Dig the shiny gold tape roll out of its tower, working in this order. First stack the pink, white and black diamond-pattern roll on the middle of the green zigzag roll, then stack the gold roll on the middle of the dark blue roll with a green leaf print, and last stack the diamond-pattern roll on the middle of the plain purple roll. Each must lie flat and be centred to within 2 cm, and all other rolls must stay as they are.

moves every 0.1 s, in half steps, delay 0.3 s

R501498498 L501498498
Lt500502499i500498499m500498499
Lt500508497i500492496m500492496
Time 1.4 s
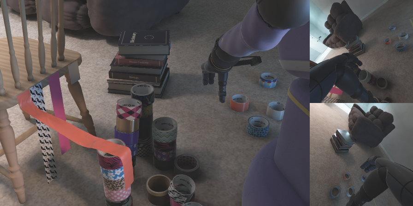C534 R604605526500600500476500597083t517489604i526592607m507592607e656535556 L542633466501600500524500403082t517511604i526408607m507408607e551543384

Lt499514492i500485491m500485491
Lt498516489i500484489m500484489
Lt499513489i500486489
L502496501m500492493
Lt500504496
Lt501502498
L501498498m500499499
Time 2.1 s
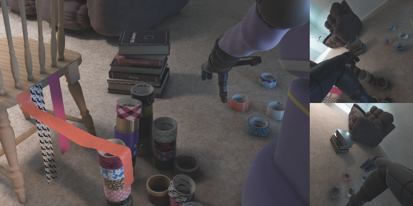C534 R604605526500600500476500597083t517489604i526592607m507592607e656535556 L542633466501600500524500403082t515528593i526390595m507390595e551543384

R503500499e512522502 L501500498
R503508499e529560502 L501506498
R503518499e533580502 L501514498e508516506
R503526499498500499500e519568503 L501520498e510520507
R501532498496500500500e504548509 L500524500500500500500e507522508
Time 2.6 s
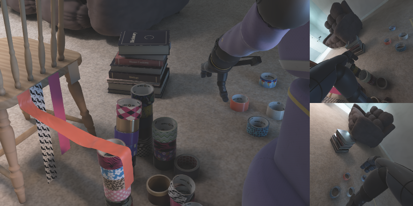C534 R604605526500600500476500597083t517489604i526592607m507592607e657536556 L542633466501600500524500403082t516531591i526387592m507387592e551543384

R501532498496500500500e499540511 L500524500e506522510
R501530498496500498500e500534509 L502520501e507520508
R501522498e501526507 L503514499e505514507
R501512498497500501500e502516505 L501508498
hold
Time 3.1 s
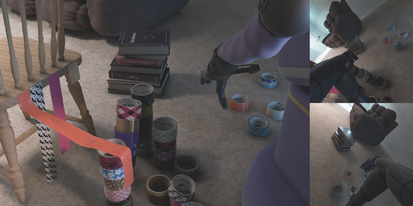C534 R604613526500600497476503597083t517489604i526592607m507592607e661553557 L542639466501600500524500403082t517531591i526387592m507387592e553548386

hold
L502498501
hold
hold
L501498498
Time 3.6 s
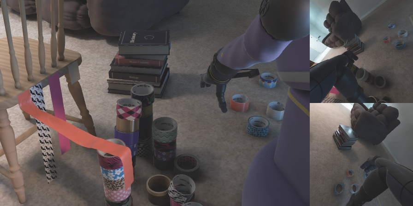C534 R604616526500600495476505597083t517489604i526592607m507592607e661556558 L542642466501600500524500403082t517531591i526387592m507387592e554549387

hold
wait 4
R508498511 L483500511501494503500t500496503i500505504m500505504
R514498521 L463502523501486503500
R516498525 L443504540498476504500t500497503i500505504m500505504
R516498522 L429506548496468507500t500498502i500504503m500504503
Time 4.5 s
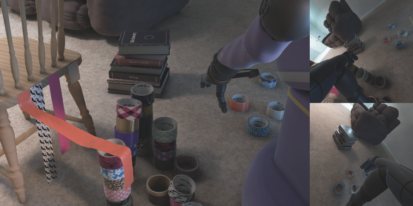C534 R605616527500600495476505597083t517489604i526592607m507592607e662556558 L541642467500600500526500403082t517530591i526388593m507388593e554551387

R517498523 L425504551496464507500
R516496525 L430504547496464507500t500498502
R515496524 L434506544496462507500t500499501i500503502m500501501
R513498523 L436506543496460507500t500501500i500500501e508576558
R509498514 L436504543495462509500t500499500i500502501e489566560
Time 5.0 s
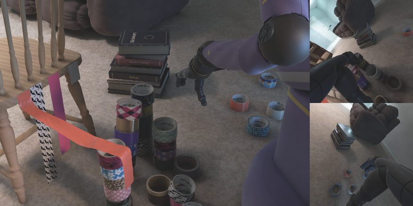C534 R609616533500600495476505597083t517489604i526592607m507592607e668554562 L523644479496600497551500414082t517526595i526394598m507394598e558568396

L437504541495464509500t500492504i500507502m500503501e479560561
L440504541496462507500t500499501i500499500m500499500e486560569
L439504542496462507500e483558575
L439502542498462508500i500497499m500497499e475550577
L436504543495462509500e470546582
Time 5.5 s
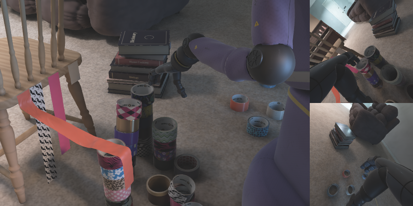C534 R611616537500600495476505597083t517489604i526592607m507592607e672553563 L506647490492599491578501438082t517522597i526397599m507397599e557586412

L434506544495462509500
R503498499 L430510547496464507500
L430520547496464507500
L434530544496466507500
L455536530497476505500
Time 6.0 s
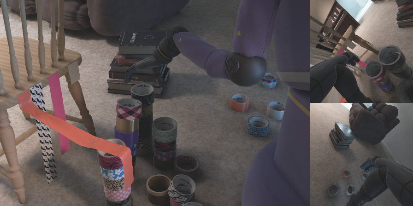C534 R611616536500600495476505597083t517489604i526592607m507592607e671553563 L488649502490598484595505469082t517525596i526394598m507394598e550598435

L477534517500486504500
L494520506501492503500
hold
hold
L501496498
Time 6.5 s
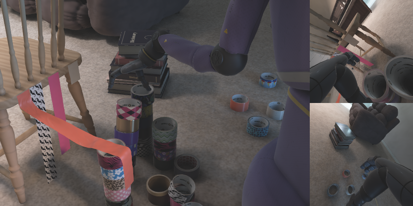C534 R611616537500600495476505597083t517489604i526592607m507592607e672553563 L477658510490597480599508489082t517525596i526394598m507394598e547601453

hold
hold
R501496498 L501494498
L499494497
hold
L501496498
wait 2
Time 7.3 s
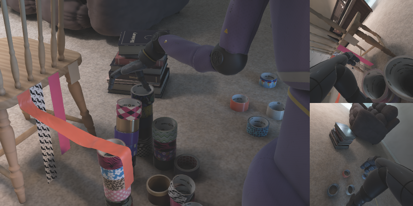C534 R611616536500600495476505597083t517489604i526592607m507592607e672553563 L477658510489597480599508489082t517525596i526394598m507394598e547601453

L501512498
L500530496
L499546493498500499500
L498554492
L498552492
L497544489
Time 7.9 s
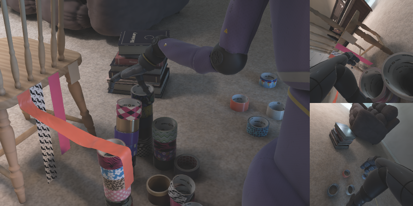C534 R611616536500600495476505597083t517489604i526592607m507592607e672553563 L477664509490597479599508489082t517525596i526394598m507394598e547602454

L498532490
L499522493
L499510497
hold
hold
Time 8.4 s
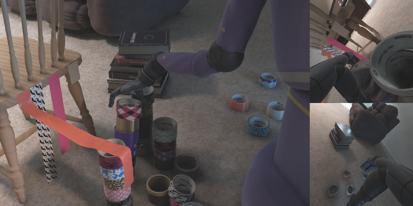C534 R611616536500600495476505597083t517489604i526592607m507592607e672553563 L476676506490597479599508489082t517525596i526394598m507394598e545601457

Lt500499500
Li500506504m500506504
Li500512508m500512508
Lt500501500i500512508m500512508
Li500512505m500512505
Lt500499501i500501500m500501500
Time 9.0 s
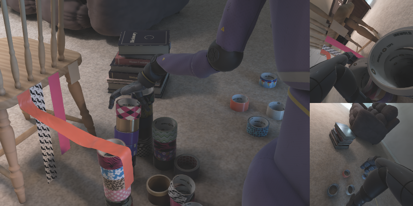C534 R611616536500600495476505597083t517489604i526592607m507592607e672553563 L476676506490597479599508489082t517525596i526397600m507397600e545601458

Lt500491505i500503500m500502500
Lt500484507i500508501m500504500
Lt501480508i500515502m500508501
Lt501485505i500515502
Lt500485505i500518503m500511503
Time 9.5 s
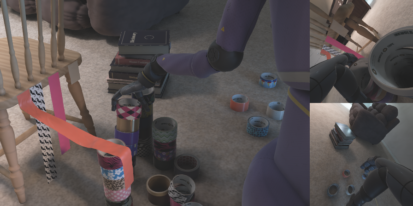C534 R611616536500600495476505597083t517489604i526592607m507592607e672553563 L476676506490597479599508489082t517520599i526407605m507407605e545601458

Li500519503
Lt499488503m500512503
Li500517502m500511502
hold
L498498495503500499500
L497498489505500498500t499491502m500514502
L494498486505500498500
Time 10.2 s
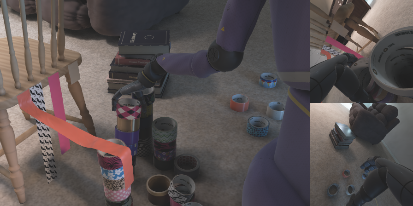C534 R611616536500600495476505597083t517489604i526592607m507592607e672553563 L476676507490597479599508489082t517512603i526407606m507407606e545601458

L493498483506500497500
L492498477509500496500
L489496474512500495500
L490498472512500495500t498492502i500519503m500514503
L490498472512500495500
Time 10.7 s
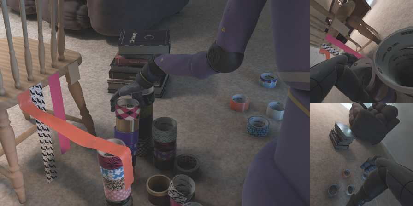C534 R611616536500600495476505597083t517489604i526592607m507592607e672553563 L475675504493598484599505489082t517512603i526407606m507407606e545601453

L492500473512500495500
L491500475511500497500
L493500476509500496500t498493501i500519502
L493502478509500496500
L495502484508500498500
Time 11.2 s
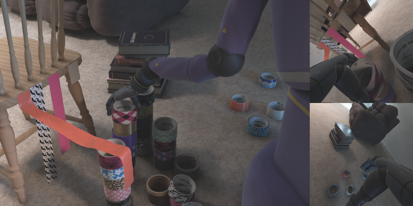C534 R611616536500600495476505597083t517489604i526592607m507592607e672553563 L472674498497600495599502489082t517513603i526407606m507407606e543599446

L498502487505500498500
L499500493t499494502m500515502
Le492496498
L501498498
L501492498
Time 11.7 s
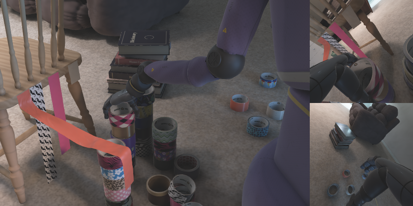C534 R611616536500600495476505597083t517489604i526592607m507592607e672553563 L470674494500600502599500489082t517511602i526408606m507408606e542598442

L503480499
L506464501
L530460507500498500500
L557466512500494500500
L579486517500490500500e551510493
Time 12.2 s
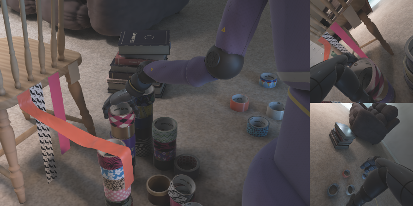C534 R611616536500600495476505597083t517489604i526592607m507592607e672553563 L471672494500600501599500489082t517514602i526408606m507408606e542597439

L591506521500488500500e538506493
L597518522500486500500e523502492
L595522521500486500500e512500495
L587530519500488500500e501500503
L575538517500490500500e502504513
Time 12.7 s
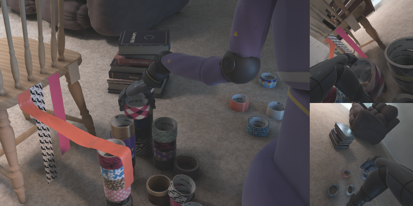C534 R611616536500600495476505597083t517489604i526592607m507592607e672553563 L489669498501600501600499497082t517514602i526408606m507408606e552599436

L547538509e505508521
L525530504500496500500e500506518
L508516502e493502512
hold
hold
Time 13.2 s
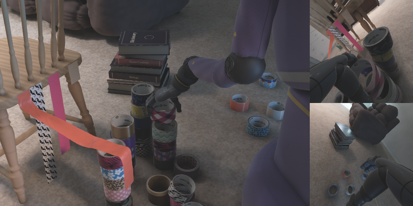C534 R611616536500600495476505597083t517489604i526592607m507592607e672553563 L508678502500600501600500506082t517514602i526408606m507408606e553600438

Li500520502m500515503
L500498500
L502508501502500501500
L503516504504500500500
L501518503
L499514502
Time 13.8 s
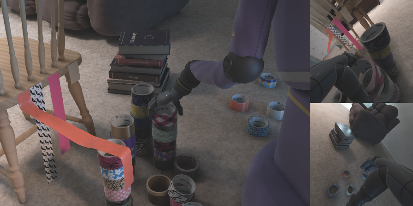C534 R611616536500600495476505597083t517489604i526592607m507592607e672553563 L508681502500600502600500507082t517514602i526408606m507408606e553600439

L500512500502500501500
L503510499
L503504499
hold
hold
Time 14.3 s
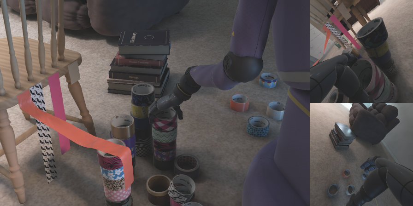C534 R611616536500600495476505597083t517489604i526592607m507592607e672553563 L508686503500600504600500507082t517514602i526408606m507408606e553601442

L500496500t498495502i500510502m500508502
Lt500501500i500499500m500499500
L498494499t500502499i500498499m500498499
Lt499502498i500497498m500497498
L501494498t501507495i500490493m500491493
L501492498t502509493i500489492m500491494
L501478498t502506496i500492494m500493496
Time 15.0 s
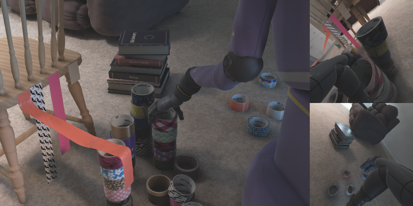C534 R611616536500600495476505597083t517489604i526592607m507592607e672553563 L508685503500600504600500507082t516517601i526405605m507405605e553601442

L498462499t500501499i500498498m500498499
L488444496
L472436492500502500500t499498501i500501500e476486473
L442454485498504499500i500501501e454484480
L416480478497506501500e442484494
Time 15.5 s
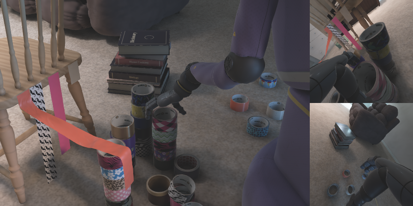C534 R611616536500600495476505597083t517489604i526592607m507592607e672553563 L507678503500600504600500507082t517523597i526396599m507396599e553599438

L404494476497506501500e438484501
L402492475497508501500
L408492476497506501500
L416492478497506501500
L436492484
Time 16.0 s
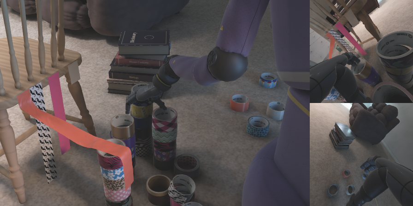C534 R611616536500600495476505597083t517489604i526592607m507592607e672553563 L486673498500600501600500501082t517522597i526397600m507397600e538595435

L456494488500502500500
L479496493
hold
hold
hold
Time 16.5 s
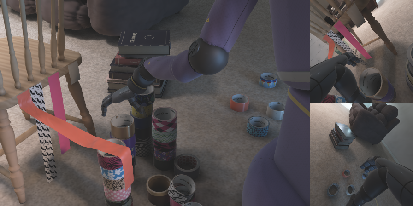C534 R611616536500600495476505597083t517489604i526592607m507592607e672553563 L471672494500600500600500498082t517522597i526397600m507397600e530591436

hold
hold
L504496502
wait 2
L501496498
hold
L501508498
L503526499
L504542497
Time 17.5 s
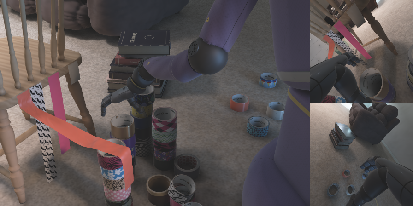C534 R611616536500600495476505597083t517489604i526592607m507592607e672553563 L471672494500600500600500498082t517522597i526397600m507397600e530591436

L503550499
L500546500
L501536498
L501518498
hold
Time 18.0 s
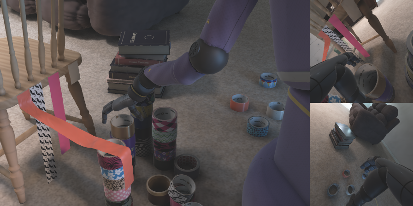C534 R611616536500600495476505597083t517489604i526592607m507592607e672553563 L471682494500600500600500498082t517522597i526397600m507397600e532595444

L502498501
hold
hold
Lt500493505i500512507m500512507
Lt500489507
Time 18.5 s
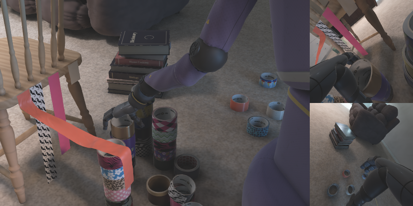C534 R611616536500600495476505597083t517489604i526592607m507592607e672553563 L471686494500600500600500498082t517522597i526397600m507397600e532595447

Li500513506m500513506
Lt500491504i500512502m500512502
Lt500497501i500499500m500512501
Lt500496501i500501500m500501500
Lt500487504i500505501m500502501
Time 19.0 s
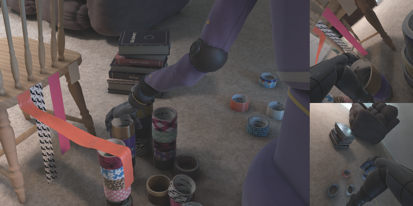C534 R611616536500600495476505597083t517489604i526592607m507592607e672553563 L471686494500600500600500498082t517514603i526409606m507409606e532595446

Lt500479505i500512502m500506502
Lt501475505i500518502m500509502
Li500519502m500511502
Li500520502
Li500518502
Lt501480504
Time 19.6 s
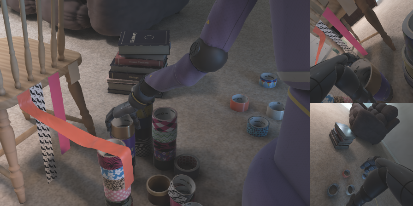C534 R611616536500600495476505597083t517489604i526592607m507592607e672553563 L471686494500600500600500498082t516509605i526409606m507409606e532595446

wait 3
L501494498
L501490498
L500478500
L499462502
L499440502e486484463
L502422505
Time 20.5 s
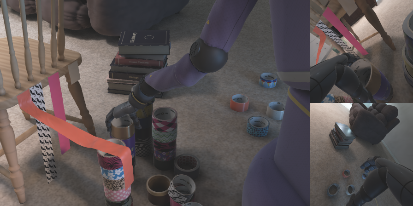C534 R611616536500600495476505597083t517489604i526592607m507592607e672553563 L472686494500600500600500498082t516511604i526409606m507409606e532595446

L509412516
L518410530
L528424549
L537442567
L542466579
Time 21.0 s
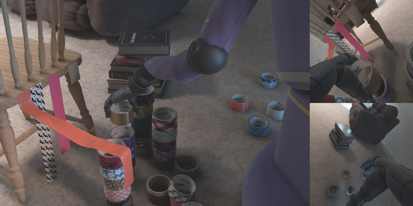C534 R611616536500600495476505597083t517489604i526592607m507592607e672553563 L473667496500600500600500498082t516511604i526409606m507409606e530591434

L546480583e506522562
L545488581t502478505i500519502
L539492571
L530494554
L521494538
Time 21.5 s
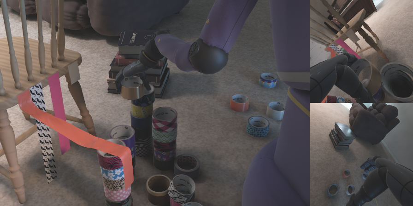C534 R611616536500600495476505597083t517489604i526592607m507592607e672553563 L483657515500600500600500498082t516511604i526409606m507409606e532595446

L511496517
hold
hold
L500496500
L500498500
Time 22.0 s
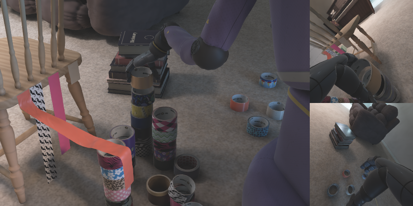C534 R611616536500600495476505597083t517489604i526592607m507592607e672553563 L489656526500600500600500498082t517512604i526409606m507409606e534597453

L503506499
L504516497
L503518499
L501516498498500499500
L501512498
L501510498
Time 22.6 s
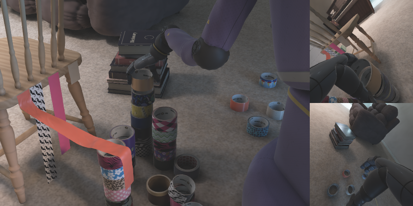C534 R611616536500600495476505597083t517489604i526592607m507592607e672553563 L489660526500600500600500498082t517511604i526409606m507409606e535598454

hold
L503500499
hold
L501500498
Lt501484504i500515502m500509502
L501498498t500495502i500505501m500503501
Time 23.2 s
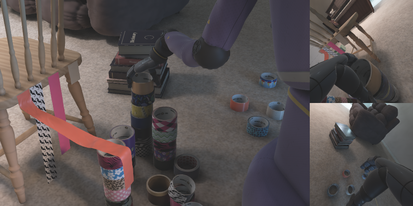C534 R611616536500600495476505597083t517489604i526592607m507592607e672553563 L489662526500600500600500498082t517511604i526408606m507409606e535598455

Lt500501500i500499500m500499500
L501496498t500503499i500497499m500497499
Lt500504497i500495497m500495497
L500492500t500510494i500487492m500490494
L500488500t500512492i500487491m500491494
L501476498t499508494i500491494
L503460499t500502498i500498498
L505438496i500501500e488492484
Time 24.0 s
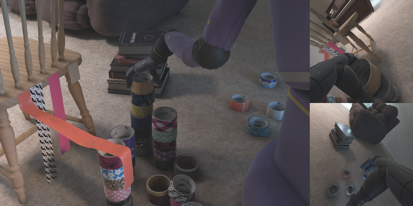C534 R611616536500600495476505597083t517489604i526592607m507592607e672553563 L489662526501600499600499498082t517520600i526400602m507400602e535598455

L509426487i500501501
L528440465502498501500t500499501
L549470442500496500500
L560502430500494500500
L557526431500494500500e540498442
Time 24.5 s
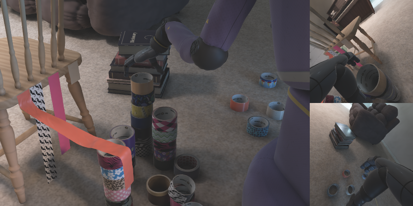C534 R611616536500600495476505597083t517489604i526592607m507592607e672553563 L490650525500600500600500498082t517523597i526396599m507396599e533596450

L551552439499494502500e538498454
L542568450499494502500e536502474
L529578466500494500500e531506494
L517578480
L507560490500498500500
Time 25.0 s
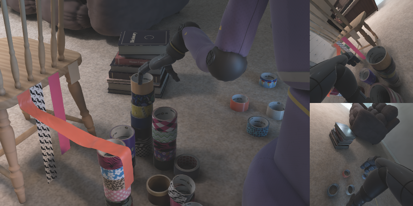C534 R611616536500600495476505597083t517489604i526592607m507592607e672553563 L504653508500600500600500503082t516523597i526396599m507396599e542596434

L505540496
L500518500
hold
hold
hold
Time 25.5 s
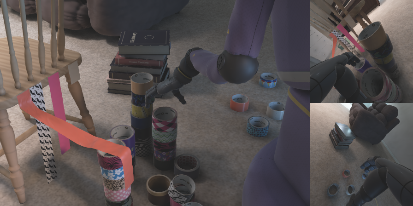C534 R611616536500600495476505597083t517489604i526592607m507592607e672553563 L508671503500600500600500506082t516523597i526396599m507396599e548598435

hold
hold
hold
L498496499
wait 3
L503518499502498501500
L503540499
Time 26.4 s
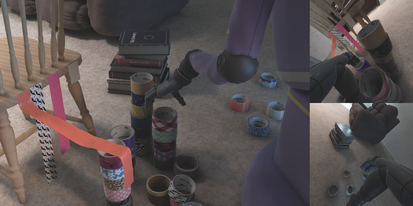C534 R611616536500600495476505597083t517489604i526592607m507592607e672553563 L508671503500600500600500506082t516523597i526396599m507396599e548598436

L502552501
L499552502
L500544500
L501532498
hold
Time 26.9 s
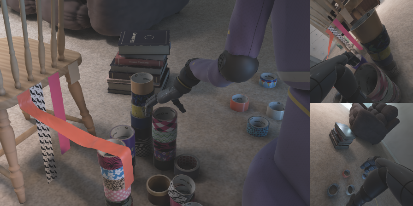C534 R611616536500600495476505597083t517489604i526592607m507592607e672553563 L508682503500600500600500507082t516523597i526396599m507396599e549600441

L501502498
hold
Lt501499500
Lt501500500i500506504m500506504
Li500512507m500512507
Li500512506m500512506
Li500512504m500512504
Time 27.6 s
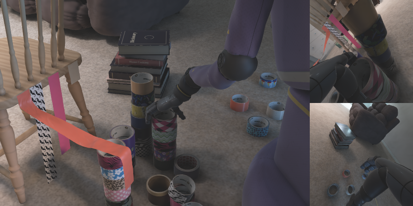C534 R611616536500600495476505597083t517489604i526592607m507592607e672553563 L508687503500600500600500507082t517523597i526396600m507396600e550600443

Lt500496502i500501500m500500499
L502498501t499488505i500505500m500501500
Lt500481507i500510501m500504500
Lt500481506i500515502m500507501
Li500518502m500509502
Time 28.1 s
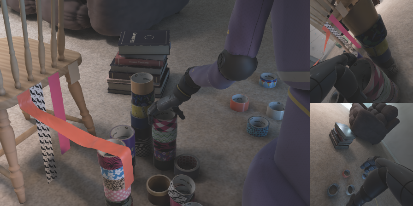C534 R611616536500600495476505597083t517489604i526592607m507592607e672553563 L508686503500600500600500507082t517520599i526406605m507406605e550600443

Lm500510503
Li500516503
Lm500511503
hold
L501496498
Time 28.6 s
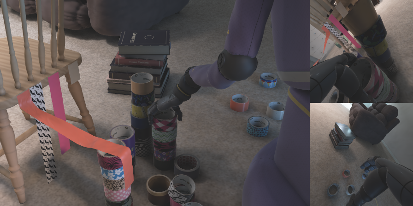C534 R611616536500600495476505597083t517489604i526592607m507592607e672553563 L508686503500600501600500507082t517511603i526407605m507407605e550600443

L501482498e492498494
L496462498t500492502i500517502m500512502
L484436496499508502500
L471422491500514500500
L441438482500520500500
L414470475500524500500e432466471
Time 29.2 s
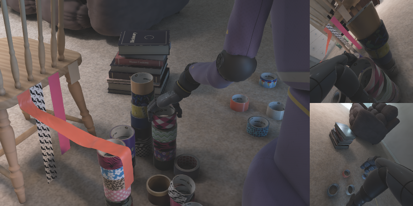C534 R611616536500600495476505597083t517489604i526592607m507592607e672553563 L507679503500600500600500505082t518511603i526407605m507407605e548599439

L401500473500526500500e425466487
L401522470500524500500e433470503
L406530473502522501500t499493502i500517502e443478517
L414530475502520501500
L434520479499514502500
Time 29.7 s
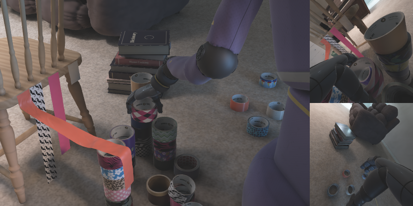C534 R611616536500600495476505597083t517489604i526592607m507592607e672553563 L485674497500600500599500484082t518511603i526407605m507407605e531590432

L456512486499508502500
L480504494
L495498497
hold
hold
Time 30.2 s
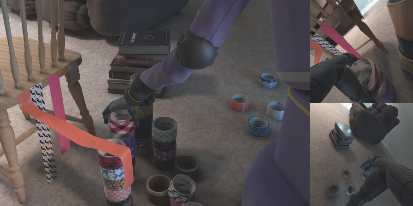C534 R611616536500600495476505597083t517489604i526592607m507592607e672553563 L470680492499600500596501473082t517512603i526407605m507407605e524588436

hold
Lt499492502i500518503m500513503
L502496501
hold
L502496501
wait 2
L500506496503500499500
L501518494
L501520494503500499500
L500514496503500499500
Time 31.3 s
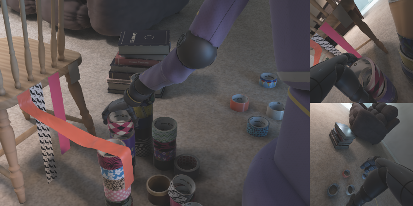C534 R611616536500600495476505597083t517489604i526592607m507592607e672553563 L470680493499600500596501473082t517513603i526407606m507407606e524588437

L502510496
L501510498
Li500519502m500514502
L500498500
hold
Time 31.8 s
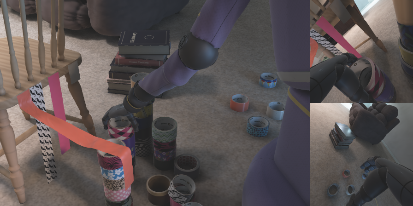C534 R611616536500600495476505597083t517489604i526592607m507592607e672553563 L470686491501600502596500473082t517513603i526407606m507407606e525590441

hold
Lt500494502i500514502m500511502
L501496498t500498501i500505501m500503501
L501494498t500501499i500499499m500499499
Lt499502498i500497498m500497498
L500494500t500504497i500496497m500496497
L500490500t500508496i500492495m500493496
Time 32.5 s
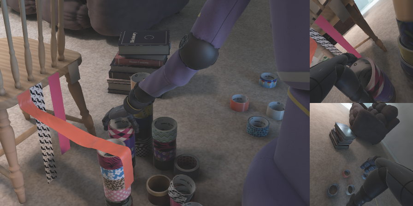C534 R611616536500600495476505597083t517489604i526592607m507592607e672553563 L470686491501600502596500473082t518514602i526405605m507405605e525590441

L500474500t500509495i500491494
L501454498t498505498i500494497
L509432496t499501499i500498499m500498499
L522414493e479456437
L537410490
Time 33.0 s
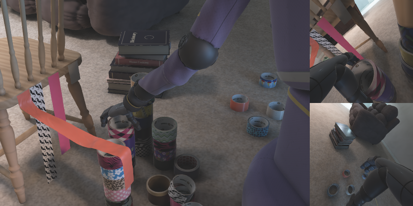C534 R611616536500600495476505597083t517489604i526592607m507592607e672553563 L470681491500600502596500473082t517524597i526397600m507397600e524588437

L549420485
L543440487
L530458491
L515478497
hold
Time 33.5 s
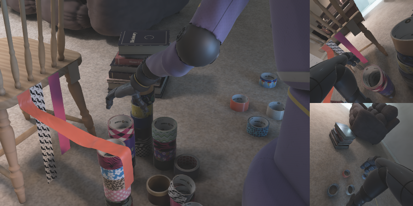C534 R611616536500600495476505597083t517489604i526592607m507592607e672553563 L479661488500600502596500473082t517523597i526396600m507396600e522577420

hold
L501496498
hold
hold
hold
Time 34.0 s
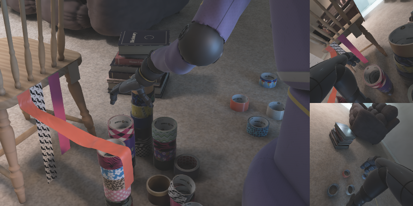C534 R611616536500600495476505597083t517489604i526592607m507592607e672553563 L480659488500600502596500473082t517523597i526396600m507396600e523576418

hold
hold
hold
hold
hold
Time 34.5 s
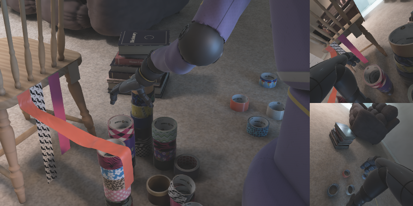C534 R611616536500600495476505597083t517489604i526592607m507592607e672553563 L480659488500600502596500473082t517523597i526396600m507396600e523576418

done
